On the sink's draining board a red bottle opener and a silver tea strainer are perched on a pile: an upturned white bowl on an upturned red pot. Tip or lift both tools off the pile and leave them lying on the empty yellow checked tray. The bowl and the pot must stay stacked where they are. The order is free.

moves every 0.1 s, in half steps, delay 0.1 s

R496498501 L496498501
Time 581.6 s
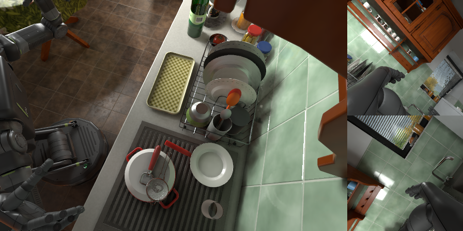C567 R448609253579490560561502421096t515488623i521606624m504606625r487607622l472604602e399687216 L403604393515490402407531483096t515512623i521394624m504394625r487393622l472396602e352691457

hold
Ri501500500r500489501l500498501
Ri502500500m501500500r500458494l502476507
Rm502500500r502436467l506446496
Rm502500500r503447447l507438468
Ri501500500r502475452l504460454
hold
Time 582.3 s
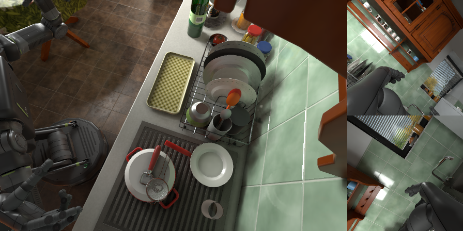C567 R448609253579490560561503421096t515488623i523606624m506606625r489544593l477552599e399687216 L403604393515490402407531483096t515512623i521394624m504394625r487393622l472396602e352691457

Rl501500485
Rr500500498l501500497
R498496502l501500498
R501496504r500500499l500501497
R503498506498498500500
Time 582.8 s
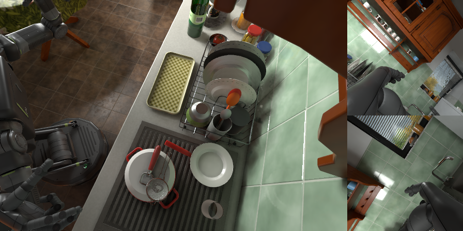C567 R448609253579490560561503421096t515488623i524605624m506606625r490540567l479539562e399687216 L403604393515490402407531483096t515512623i521394624m504394625r487393622l472396602e352691457

R505498507496498503500l500500498
R509500509496498503500e509496505
R512500510496496503500e511494506
R516500512495496505500e515496506
R520502515493494507500e515492506
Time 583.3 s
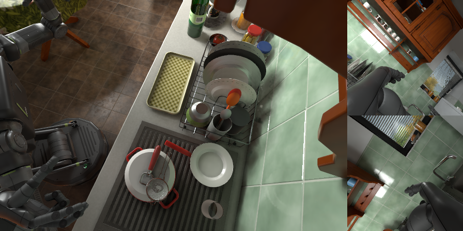C567 R451610255578494563563502422096t515488623i524605624m506606625r490540566l478539560e401686217 L403604393515490402407531483096t515512623i521394624m504394625r487393622l472396602e352691457

R521500519493494505500e515492506
R523502521491494505500e513488506
R526502523489494508500e515486506
R528502524489494508500e515484506
R530502524489494508500e517484508
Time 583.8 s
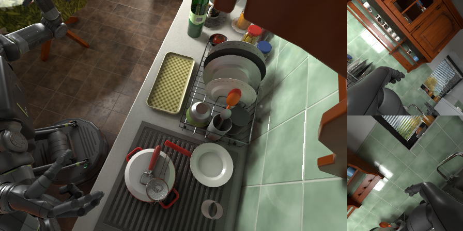C567 R458612260574504567567500426096t515488623i524605624m506606625r490540566l478539560e404684218 L403604393515490402407531483096t515512623i521394624m504394625r487393622l472396602e352691457

R530504524487496508500e515482506
R530504524485496508500e515480506
R530506524483496509500e515482506
R531506522483496511500e513480504
R531508520483496511500e511478504
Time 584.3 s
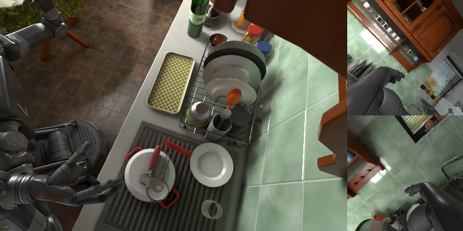C567 R467614266571519568570496429096t515488623i524605624m506606625r490540566l478539560e408679220 L403604393515490402407531483096t515512623i521394624m504394625r487393622l472396602e352691457

R531510518481496511500e508480503
R530512514481498511500e508482503
R530512510481500511500e506482501
R531514506481500511500e504480501
R531516502481502511500e500480498
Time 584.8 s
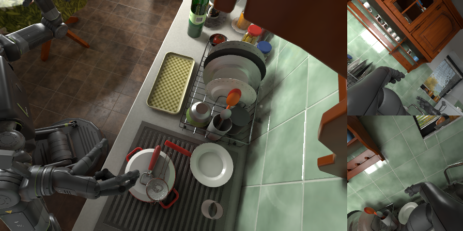C567 R475619269566537565572491431096t515488623i524605624m506606625r490540566l478539560e411673221 L403604393515490402407531483096t515512623i521394624m504394625r487393622l472396602e352691457

R528518496481502511500e500484498
R527520492481502511500e497486496
R526522486484504512500e497484496
R526522482484504512500e495484495
R523522478486504512500e495486493
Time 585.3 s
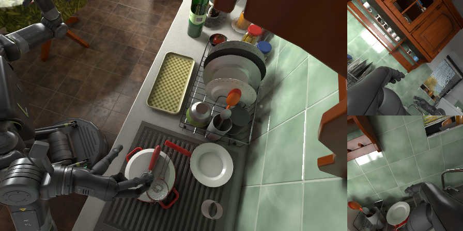C567 R483625267563554556572488431096t515488623i524605624m506606625r490540566l478539560e410668220 L403604393515490402407531483096t515512623i521394624m504394625r487393622l472396602e352691457

R521524477486506512500e493488493
R519526475488506512500e493492495
R516526473488504512500e491492495 Le498500500
R516526471490504512500e493496495
R514524470489506510500e493498495
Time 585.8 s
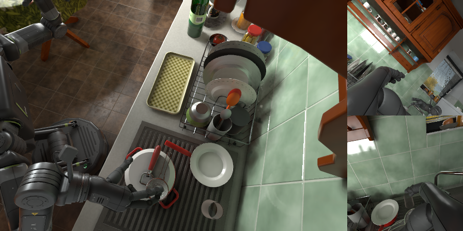C567 R489633260558567547571488430096t515488623i524605624m506606625r490540566l478539560e408665219 L403604393515490402407531483096t515512623i521394624m504394625r487393622l472396602e352691457

R512524472491506509500e493498495
R508524475491504509500e495500497
R506522475493504509500e498502498
R505520477493504509500e498502498
R505516481495502507500e498502498 L498498502
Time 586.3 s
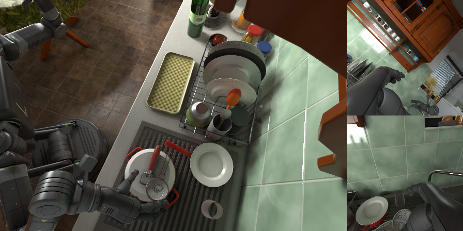C567 R492640252554575539569489428096t515488623i524605624m506606625r490540566l478539560e407665218 L403604393515490402407531483096t515512623i521394624m504394625r487393622l472396602e351691457

R504514483497502505500e496502499
R502512486497502505500e498502498
R500508488497502505500e498500498
R499504492e498500500
Re500500500
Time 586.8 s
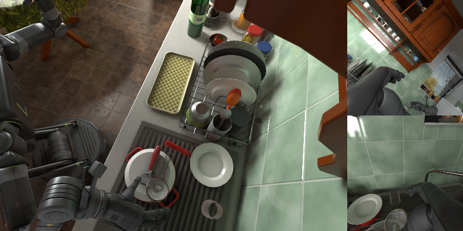C567 R494644248550579536568490427096t515488623i524605624m506606625r490540566l478539560e406665217 L403604393515490402407531483096t515512623i521394624m504394625r487393622l472396602e352690457

Re500500500
hold
hold
R496498501
hold
R498502502t500503501i500494501m500497500
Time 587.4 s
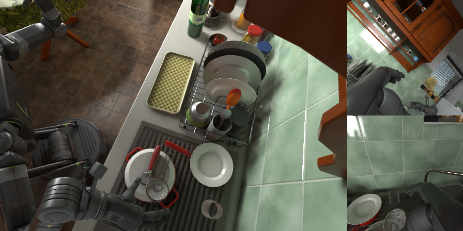C567 R494645248550579536568490427096t515488623i524605624m506606625r490540566l478539560e405665217 L403604393515490402407531483096t515512623i521394624m504394625r487393622l472396602e352691457

R501514506t500505501i500493501m500495500
R501530510
R504540512500500502500t500505501m500495500
R506542511t500504501i500498500m500498500
R507536509t500509502i500496501m500496501r500500498l501500498
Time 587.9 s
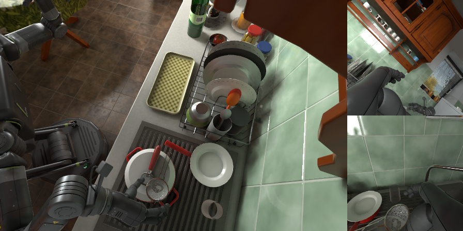C567 R495652249550579536568490427090t515494624i524598625m506600625r490540566l478539560e402665215 L403604393515490402407531483096t515512623i521394624m504394625r487393622l472396602e352691457

R505528507t500502500i500499500m500499500r501500500l501500500
R503520506t500505501i500498501m500497500r500500499l501500499
R501516506t500508501i500496501m500495500r500500497l500500497
Rt500497499i500502500m501500500r500500501l500500501
R498500502m500502500l500500501
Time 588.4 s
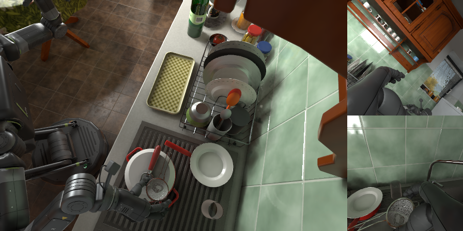C567 R497659251550579536568490427077t515503626i524594627m506596626r490540564l479539557e399664214 L403604393515490402407531483096t515512623i521394624m504394625r487393622l472396602e352691457

Ri500505499m500500499
Rt500502499i500498499m500496499
Rm500495500
Rt500505500i500496500m500494501
Rt500505500i500495500m500494500
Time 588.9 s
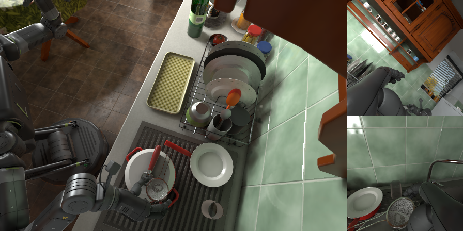C567 R497659251550579536568490427078t515500624i524595625m506593625r490540566l479539559e399664214 L403604393515490402407531483096t515512623i521394624m504394625r487393622l472396602e352691457

Rt500506500i500495500m500495500
Rm500495500
Rt500505500i500495500m500495500
Rt500505500i500495500m500495500
Rt500505500i500495500m500495500
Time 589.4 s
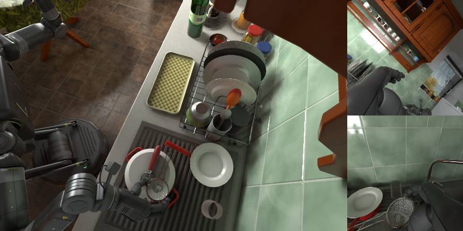C567 R497659251550579536568490427064t515507624i523588625m506585625r490540566l479539559e399664214 L403604393515490402407531483096t515512623i521394624m504394625r487393622l472396602e352691457

Rt500505500i500495500m500495500
Rt499500500i500495500m500495500
Rt500502500i500499500m500499500
Rt500508500i500498500m500498499r500500498l500500499
Rt501515499i500496500m500496499r500500497l500500497
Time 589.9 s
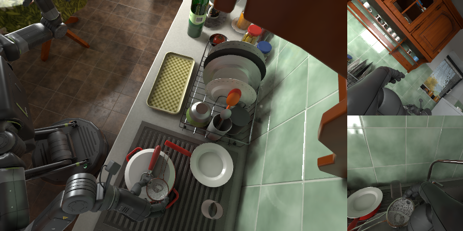C567 R497659251550579536568490427059t515508624i524584625m506581625r490540566l479539559e399664214 L403604393515490402407531483096t515512623i521394624m504394625r487393622l472396602e352691457

Rt501517499i500494500m500494499l501500497
Ri499492500m500492499r500500497
Rr500500497l501501498
Ri499491499l500500498
Rr500500497l500500498
Rr500500497l500500498
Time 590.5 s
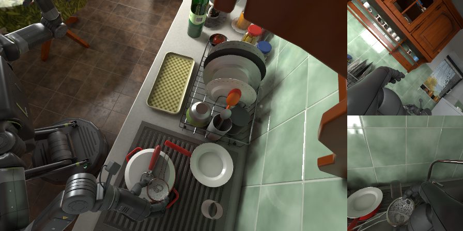C567 R497659251550579536568490427056t515511625i523584625m506581625r491540561l479540555e399664214 L403604393515490402407531483096t515512623i521394624m504394625r487393622l472396602e352691457

hold
Ri500493500r500501497l500501498
hold
R496492501
Rr499501499l500501499
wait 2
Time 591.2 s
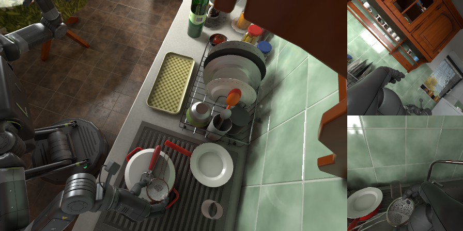C567 R497658251550579536568490427056t515511625i524584625m506581625r491541557l479541552e399664214 L403604393515490402407531483096t515512623i521394624m504394625r487393622l472396602e352691457

R494490501500500498500t502516498r500502499e498494498 L494492499
R492472499e493476497 L490474497500500498500e492476497
R492452499e493456497 L488456498e485456494
R494444499e500452500 L490446499e483446492
R496448501e508462503 L496450503e486448490
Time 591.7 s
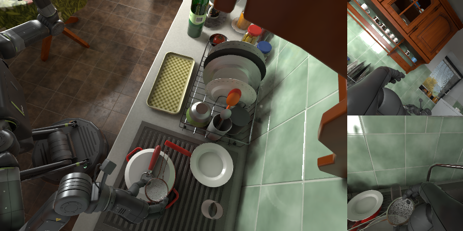C567 R496651251550578536568490427056t516511624i524584625m506581625r490543556l478541551e398660213 L402598393515490402407532483096t515512623i521394624m504394625r487393622l472396602e350686457

R500456502e509468505 L505458503e488456488
R505470505e502466502 L507470505e484466486
R503488506e500478500 L505488505e486484490
R500498502e500492500 L501500504e495498497
R498502502e502502502 L500504502500500502500e502502500
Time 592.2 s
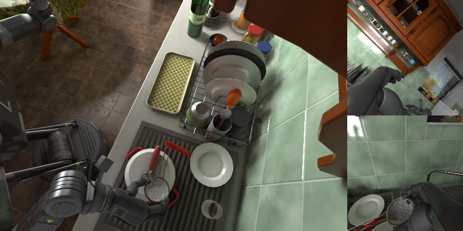C567 R496644251550579536568490427056t516511624i524584625m506581625r490543556l478541551e399651214 L403591393515490402407532483096t515512623i521394624m504394625r487393622l472396602e346676454

Re502500500
hold
R496496503500500500500 L494496501
R498496527e524518513
R500500555500502498500e547536532
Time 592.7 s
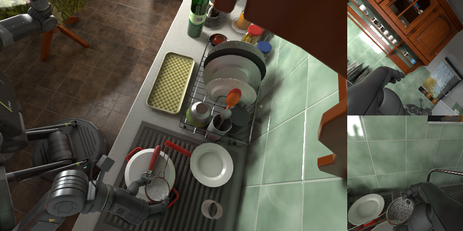C567 R497645251550579536568490427056t516511624i524584625m506581625r490543556l478541551e399651214 L403591393515490402406531483096t515512623i521394624m504394625r487393622l472396602e346676454

R504504584502504498500e568548551
R506508600502504498500
R506504610501504496500
R504504613501504496500
R504504613501504496500t500515498i499492499
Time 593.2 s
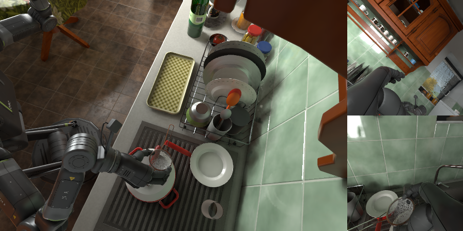C567 R498646275553577535565489425056t516511624i524584625m506581625r490543556l478541551e416662228 L403591393515490402406531483096t515512623i521394624m504394625r487393622l472396602e346676454

R504508613501502496500
R506514610501502496500e550512580
R506520608502502498500e542512579
R505528606502504498500e536514580
R505534604503502495500
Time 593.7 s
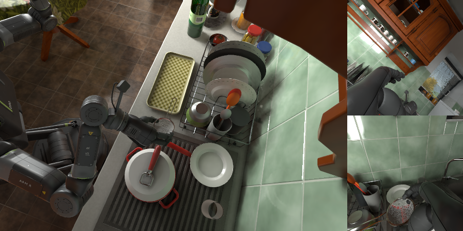C567 R501650303556575535563489423056t515511624i523584625m506581625r490543556l478541551e430667249 L403591393515490402406531483096t515512623i521394624m504394625r487393622l472396602e346676454

R504544600501502496500
R504550598502502498500
R504554596502502498500
R504554594502502498500e508522572
R503554592502502498500e506520570
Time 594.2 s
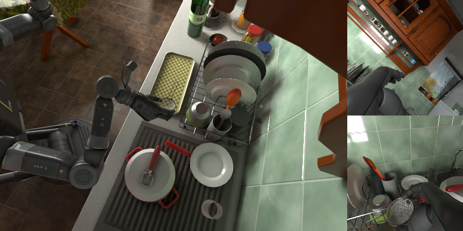C567 R503664330558573534561488422056t515511624i523584625m506581625r490543556l478541551e436673269 L403591394515490402407531483096t515512623i521394624m504394625r487393622l472396602e346676454

R505554592501502496500e502520572
R505562590502502498500e497524573
R504564586502502498500e492522572
R503566578502502498500e489524566
R502564568502502498500e488522558 L498498498
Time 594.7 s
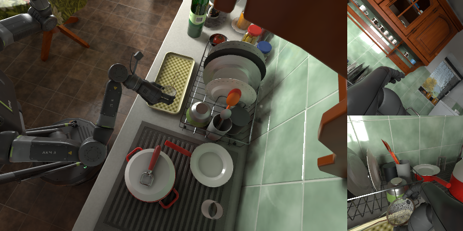C567 R505680353561572534559488420056t515511624i523584625m506581625r490543556l478541551e436678287 L403591394515490402407531483096t515512623i521394624m504394625r487393622l472396602e346676454

R501558548
R500550528
R500542512
R499532506
R498524502
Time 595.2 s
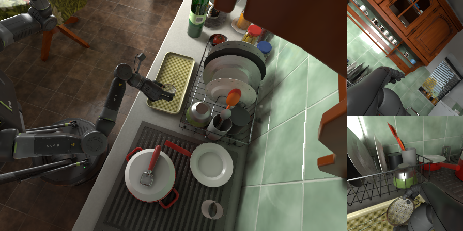C567 R505694363561571534558488420056t515511624i523584625m506581625r490543556l478541551e433684297 L403591394515490402407531483096t515512623i521394624m504394625r487393622l472396602e346676454

R498518502
R498508502
R500500500
hold
hold
hold
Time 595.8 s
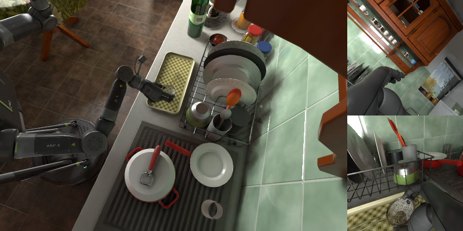C567 R505697364561571534558488420056t515511624i523584625m506581625r490543556l478541551e432686297 L403591394515490402407531483096t515512623i521394624m504394625r487393622l472396602e346676454

hold
hold
R499498496
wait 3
Rt501509500i500496500m500496499
Rt500501500i500499500m500499500
Rt500499500i500501500m500501500
Rt500499500i500502500m500502500
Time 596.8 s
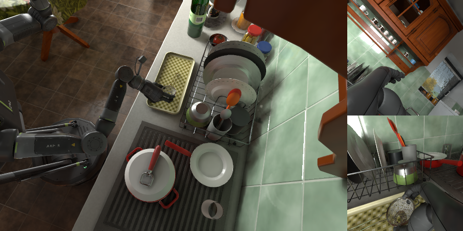C567 R505697364561571534558488420057t515510624i524584625m506581625r490543556l478541551e432686297 L403591394515490402407531483096t515512623i521394624m504394625r487393622l472396602e346676454

Rt500499500i500503500m500503500
Rt500498500i500503500m500503500
Rt500493500i500507500m500509500r500499502l500499502
Rt500491500i500507500m500510500r500498506l500499503
Rt500493500i500505500r500499505l501497504
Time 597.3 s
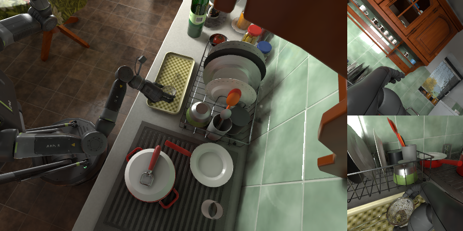C567 R505697364561571534558488420065t515507624i524588625m506586625r490543556l478541552e432686297 L403591394515490402407531483096t515512623i521394624m504394625r487393622l472396602e346676454

Rr500499503l501499505
Rr500500502
Rr500500502
R497492496t500498500i500502500m500502500r500500502l500500502
R493480495r500500502
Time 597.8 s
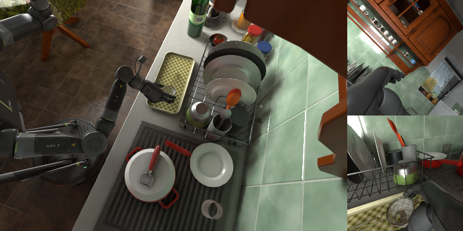C567 R505697364561571534558488420078t515500624i524593625m506593625r490541562l479540558e432686297 L403591394515490402407531483096t515512623i521394624m504394625r487393622l472396602e346676454

R488468490r500500502
R486456486r500500502l500500501e508484489
R485448478t500497500i500503500m500503500e512480484
R486440470r500499501e511478478
R487440466t500496500i500504500m500504500e511480476
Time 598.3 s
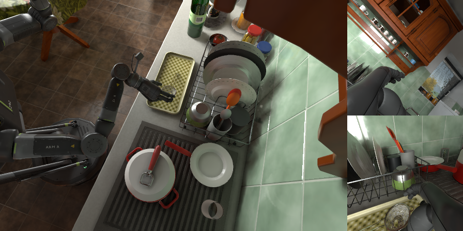C567 R503689361561571534558488420083t515497624i524596625m506596625r490541565l479539559e433683295 L403591394515490402407531483096t515512623i521394624m504394625r487393622l472396602e346676454

R491448465i500503500m500503500e509482477
R494464473
R498480484
hold
hold
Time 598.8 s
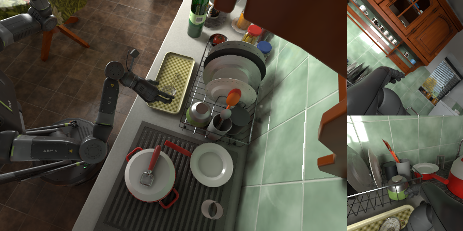C567 R501678354561571534558488420092t515493624i524601625m507600625r490540566l478539560e435680289 L403591394515490402407531483096t515512623i521394624m504394625r487393622l472396602e346676454

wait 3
Rt500499500i499501500m499496500
Rt500498500i496502500m498476494
Rt500496499i493504499m499452476
Rt500496499i493504499m500451460
Rm501469456
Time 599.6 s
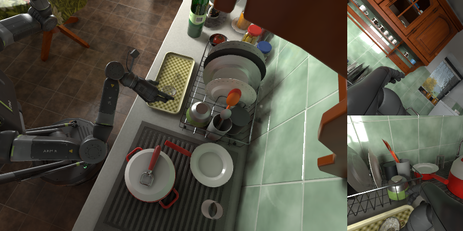C567 R501679354561571534558488420078t515491624i519604625m506564612r490540566l478539560e435680289 L403591394515490402407531483096t515512623i521394624m504394625r487393622l472396602e346676454

Rm500489475
Rm501497491
Rm500499495
R497494496t500501501i499498501
R493482479500498500500t500507501i499492501
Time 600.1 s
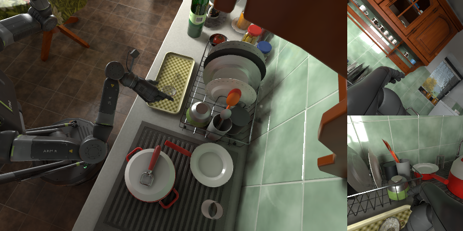C567 R501678354561571534558488420070t515488623i516604624m506543576r490540566l478539560e435680289 L403591394515490402407531483096t515512623i521394624m504394625r487393622l472396602e346676454

R489468455500494500500t500511501i499488501m500500499
R484452430500490502500t501514501i500487500
R480442416500486502500i500489500e500482417
R479438410501486504500t500505499i500489500e497476411
R479438408501486504500t500503498i500488500
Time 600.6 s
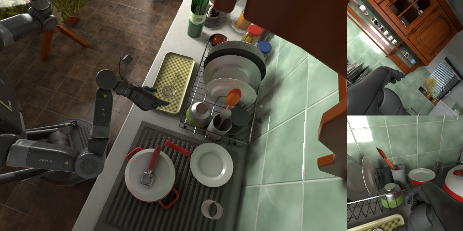C567 R497668339558572539565488425046t516504626i515587625m506543574r490540566l478539560e436678277 L403591394515490402407531483096t515512623i521394624m504394625r487393622l472396602e346676454

R480442406499486504500t499508499i500488500
R482446402498484502500t500511500i500495500
R485452397500484502500t500512500i500496500
R487458395501484504500t500501500e461476401
R489466395499484504500t500502500i500493499m500500499l500500499e453474400
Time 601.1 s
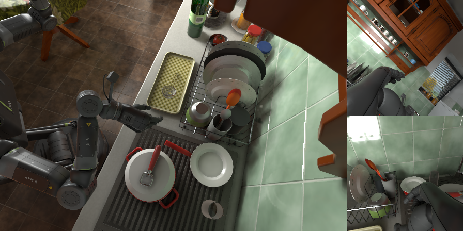C567 R493655314550573546574490434029t515515624i515575626m506543574r490540566l478539560e431672253 L403591394515490402407531483096t515512623i521394624m504394625r487393622l472396602e346676454

R490470392499484504500i500498500m500500501l501500500e443474399
R494480392501484504500t500505500
R496486391501484504500t500505500m500500501
R497492395499484504500t500502500i500499500
R498492401500486502500t501507499i501493499m500500498r500500499l500500499
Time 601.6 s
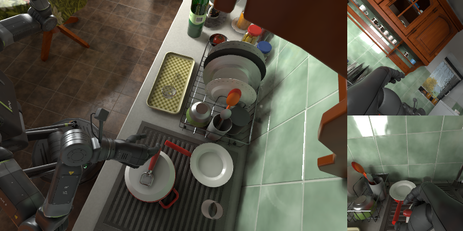C567 R491650286540575552584493446025t515518624i515573625m506543575r490540566l479539559e415665227 L403591393515490402407531483096t515512623i521394624m504394625r487393622l472396602e346676454

R498494419500488502500t500501500i500499500m500501500r500500501l499500500
R497492440500490502500t500501500i500502500e403374445
R497492466m500500501r500500501l500500501e442412476
Re475464492
R500500500500500500500
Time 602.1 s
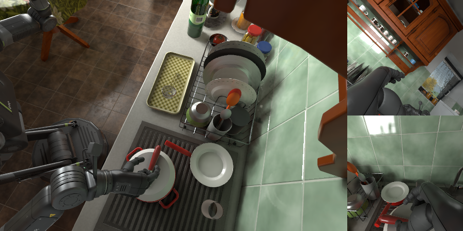C567 R491649270534576555588494453023t515520624i516573625m506544574r490540566l478539560e393642211 L403591393515490402407531483096t515512623i521394624m504394625r487393622l472396602e346676454

hold
R498500500
R499512506
R502526514
R505538518
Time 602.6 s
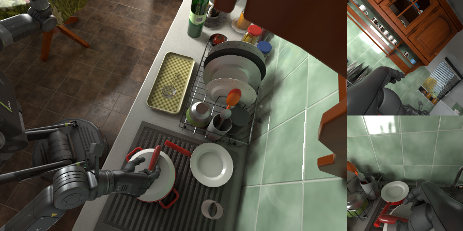C567 R491651271534576555588495453023t515520624i515573625m506543574r490540566l479539560e392641211 L403591393515490402407531483096t515512623i521394624m504394625r487393622l472396602e346676454

R507544517
R506538515
R504532514
R501524510
R501518506498500500500
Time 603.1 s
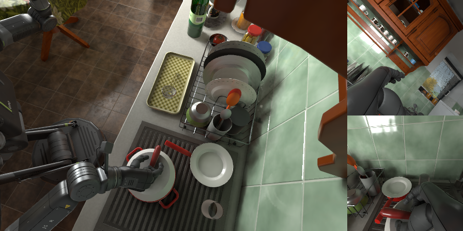C567 R493661275534576555588495453023t515520624i515573625m506543574r490540566l479539560e394643212 L403591393515490402406531483096t515512623i521394624m504394625r487393622l472396602e346676454

R499508504
hold
Rt499503500i499498500
Rt499505500i499495500
Rt499505500i500495500
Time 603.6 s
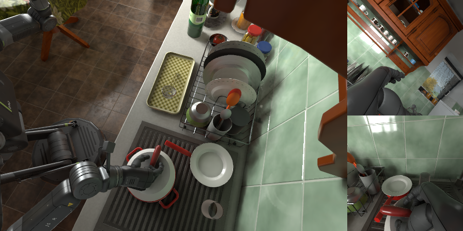C567 R494663275534576555588495453022t516521624i515573625m506543574r490540566l479539560e394644212 L403591393515490402407531483096t515512623i521394624m504394625r487393622l472396602e346676454

Rt499505500i500495500
Rt499504500i500495500
Rt499504500i500495500
Rt498504500i500495500
Rt498505500i500494500
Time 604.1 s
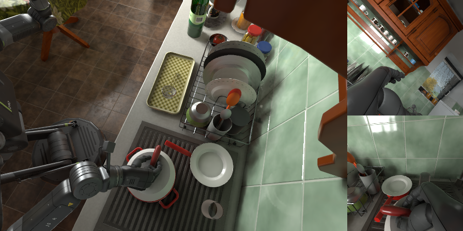C567 R494663275534577555588495453012t517527625i515565626m506543574r490540566l479539560e394644212 L403591393515490402407531483096t515512623i521394624m504394625r487393622l472396602e346676454

Rt498505500i500494500
Rt499505500i501494500
Rt499504499i501496499r500500499
Rt500509497i502491497m500500498r500500498l500500498
Rt500514495i502486495m500500497r500500497
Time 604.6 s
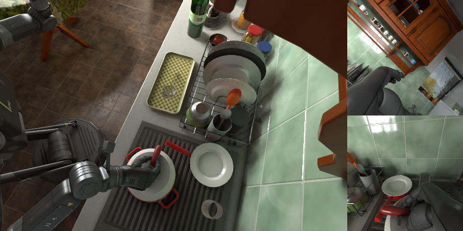C567 R494663275534576555588495453008t516529625i516561626m506543574r490540566l479539560e394644212 L403591393515490402407531483096t515512623i521394624m504394625r487393622l472396602e346676454

Rt500513496i502488496r500500497l501500497
Rt500508498i501493498m500500497r500500497
R498488502t499506498i500495498m500500497r500500497l501501497
R498476502m500500497r500500497
R499462506m500500497r500500497l500500498
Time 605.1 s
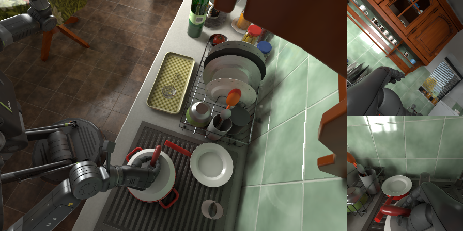C567 R494663275534577555588495453007t516530624i515561626m506544570r490540562l479540556e395645212 L403591393515490402407531483096t515512623i521394624m504394625r487393622l472396602e346676454

R499454508t501507498i501494498m500500497r500501498l500500498
R498450516
R499452522
R499466518t501508498i501493498m500501498r499501499l500501499
Rt501506499i501494499r499501498
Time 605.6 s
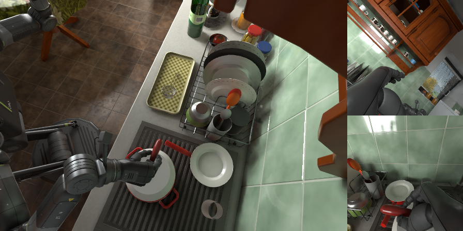C567 R494652279534576555588495453007t516530624i516561625m506544566r491541559l479540553e405660218 L403591393515490402406531483096t515512623i521394624m504394625r487393622l472396602e346676454

hold
Rr500501499
Ri501494498
hold
R499498504
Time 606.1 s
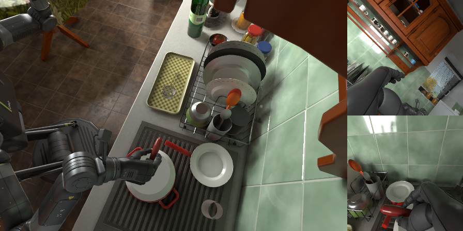C567 R494651279534577555588494453008t516530624i516561626m506545565r490542558l478541553e407661220 L403591393515490402407531483096t515512623i521394624m504394625r487393622l472396602e346676454

R497496507
R495496505
hold
hold
hold
R498498529
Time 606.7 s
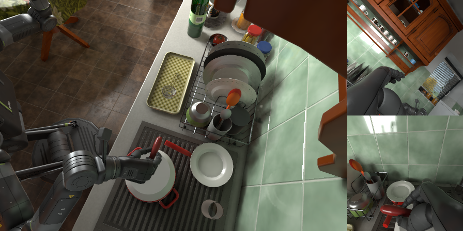C567 R494651279534577555588494453008t516530624i516561625m506545565r490542558l479541553e408661220 L403591393515490402407531483096t515512623i521394624m504394625r487393622l472396602e346676454

R500500559
R501500591502498500500t501507498i501494498
R501500603
R500500611500498500500
R498498613500498498500
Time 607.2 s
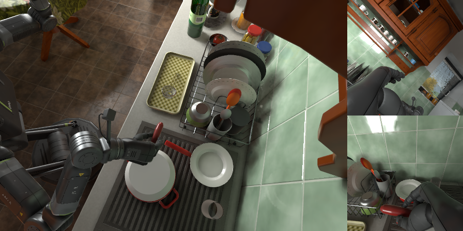C567 R495652295533576556588495454007t517530624i516561625m506545565r490542558l479541553e419668232 L403591393515490402406531483096t515512623i521394624m504394625r487393622l472396602e346676454

R500498611
R500502611502498500500
R502504611
R502508609
R504514609500498498500e528500581
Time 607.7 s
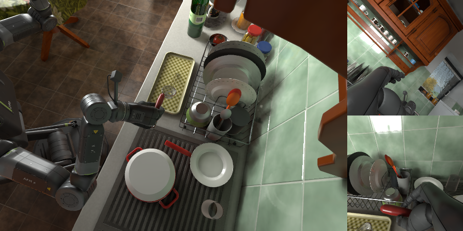C567 R496653324532576556589495455007t517530624i516561625m506545565r490542558l479541553e432671255 L403591393515490402407531483096t515512623i521394624m504394625r487393622l472396602e346676454

R506522608
R509528604502498500500
R511536602502498500500
R514544597
R516548595t501508498i501492498l500500499
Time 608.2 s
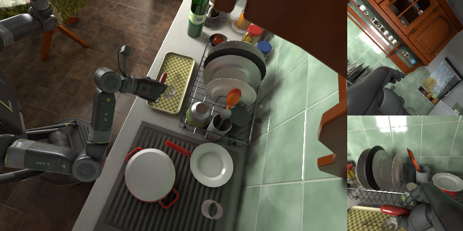C567 R498659352532576557590495457007t517530624i516561625m506545565r490542558l479541553e437672276 L403591394515490402407531483096t515512623i521394624m504394625r487393622l472396602e347676454

R516550595502498500500t501510497i501491497m500500499r500501499
R516552595t501511497i501489497m500500498l500501499e494508570
R517552592t501513496i502488496r500501499e490504572
R517550590502500498500t501514496i502487496e487502575
R515558589e483504577
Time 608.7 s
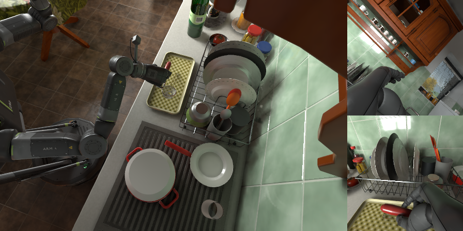C567 R503673377531575558590495458007t517531624i516561625m506545563r490543557l478542551e436675295 L403591394515490402407531483096t515512623i521394624m504394625r487393622l472396602e346676454

R515562587e481504576
R513564579e478502574
R512560567
R509554545502498500500
R503550524
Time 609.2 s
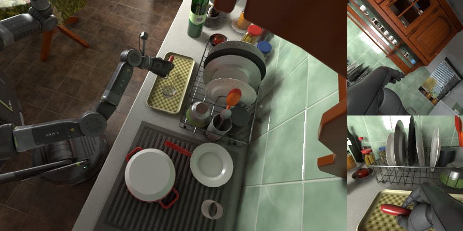C567 R507689399531575558591495458006t517531624i515561625m506545563r490543557l478542551e431675315 L403591394515490402407531483096t515512623i521394624m504394625r487393622l472396602e346676454

R501542508
R501532504t500511497i502488496r500500499l500500499
R501524504t500507499i501493498
R500516502t500505499i501494498m500500501l500499500
R500508500r500500501l501499501
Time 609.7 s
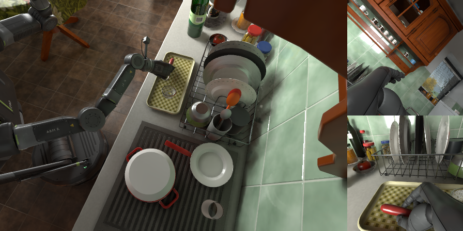C567 R508700404530575559591495459007t517531624i515561625m506545563r490543556l478542551e428678319 L403591394515490402407531483096t515512623i521394624m504394625r487393622l472396602e346676454

R499500496m500500502
Rr500499502l501500501
hold
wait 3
R499496494
R501496492
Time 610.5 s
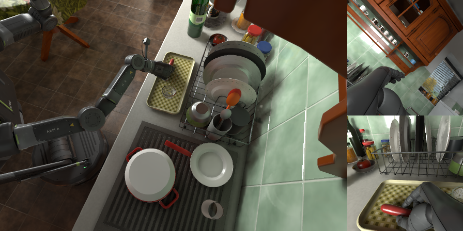C567 R508701404530575559591495459008t517530625i516561625m507545565r490542558l479541552e428678319 L403591394515490402407531483096t515512623i521394624m504394625r487393622l472396602e346676454

hold
hold
hold
Rt500504499i501496499
R498498498t500501500i500499500
Rt500499500i500501500
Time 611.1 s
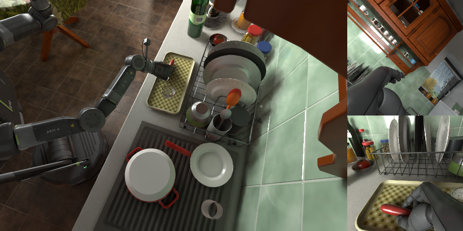C567 R508701403530575559591495459008t517530625i516561625m507545565r490542558l479541552e428679319 L403591394515490402407531483096t515512623i521394624m504394625r487393622l472396602e346676454

Rt500498500i500501500
Rt500498500i500502500
Rt500497500i499503500
Rt500496500i500506500m500500502r500500502l500499502
Rt499497500m500501503r500499505
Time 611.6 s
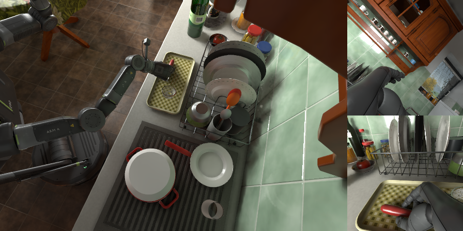C567 R508701403530575559591495459012t517527625i516563625m507545565r490542558l479541552e428679319 L403591394515490402407531483096t515512623i521394624m504394625r487393622l472396602e346676454

Ri500504500m500499506r500499504l500498505
Rm500499505r499500503
R497492496t499498500i499503500m500500503r500500502l500499504
R495482493m500500502r500500502
R492466487m500500502r500500502
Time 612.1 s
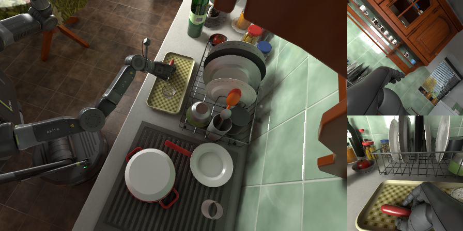C567 R508701403530575559591495459017t516524625i515570625m507544571r490541563l478539557e428679319 L403591394515490402407531483096t515512623i521394624m504394625r487393622l472396602e346676454

R489452483r500500502l501500502
R485438482t499497500i500503500m500500502
R479424481t499495500i500504500r500499501e514474484
R471414482t500497500i500502500r500499501e516470484
R467412483t500494500i500506500e514470488
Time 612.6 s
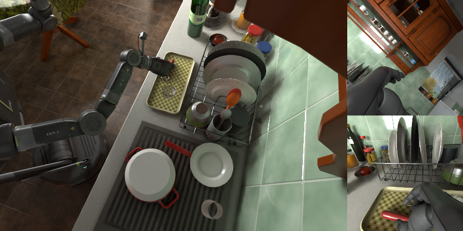C567 R505688400531575559591495459023t515521625i515574625m507544574r490541566l479539560e431676314 L403591394515490402407531483096t515512623i521394624m504394625r487393622l472396602e346676454

R468422487t500498500i500502500e512472496
R476430489t500493500i500507500
R480448491
R489472494i500504500
hold
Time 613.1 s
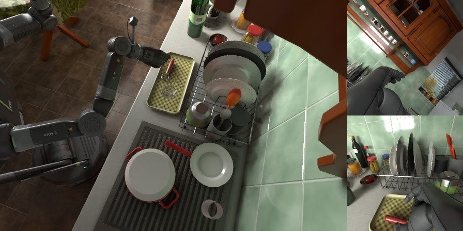C567 R498670397531575559591495459033t515514625i515580625m507544574r490540566l479539560e434669312 L403591394515490402407531483096t515512623i521394624m504394625r487393622l472396602e346676454

hold
R498498498
hold
hold
hold
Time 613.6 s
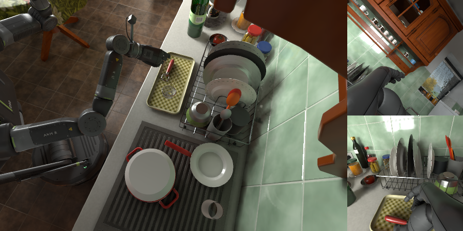C567 R497669397530575559591495459036t515512625i515582625m507544574r490540566l479539560e434669312 L403591394515490402407531483096t515512623i521394624m504394625r487393622l472396602e346676454

hold
hold
hold
hold
hold
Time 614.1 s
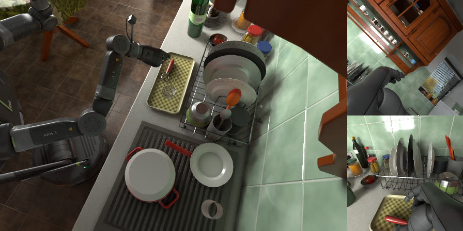C567 R497669397530575559591495459036t515512625i515582625m507544574r490540566l479539560e434669312 L403591394515490402407531483096t515512623i521394624m504394625r487393622l472396602e346676454

hold
hold
hold
hold
hold
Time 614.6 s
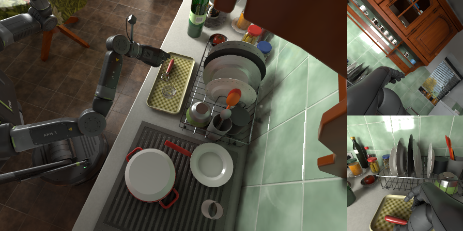C567 R497669397530575559591495459036t515512625i515582625m507544574r490540566l479539560e434669312 L403591394515490402407531483096t515512623i521394624m504394625r487393622l472396602e346676454

done
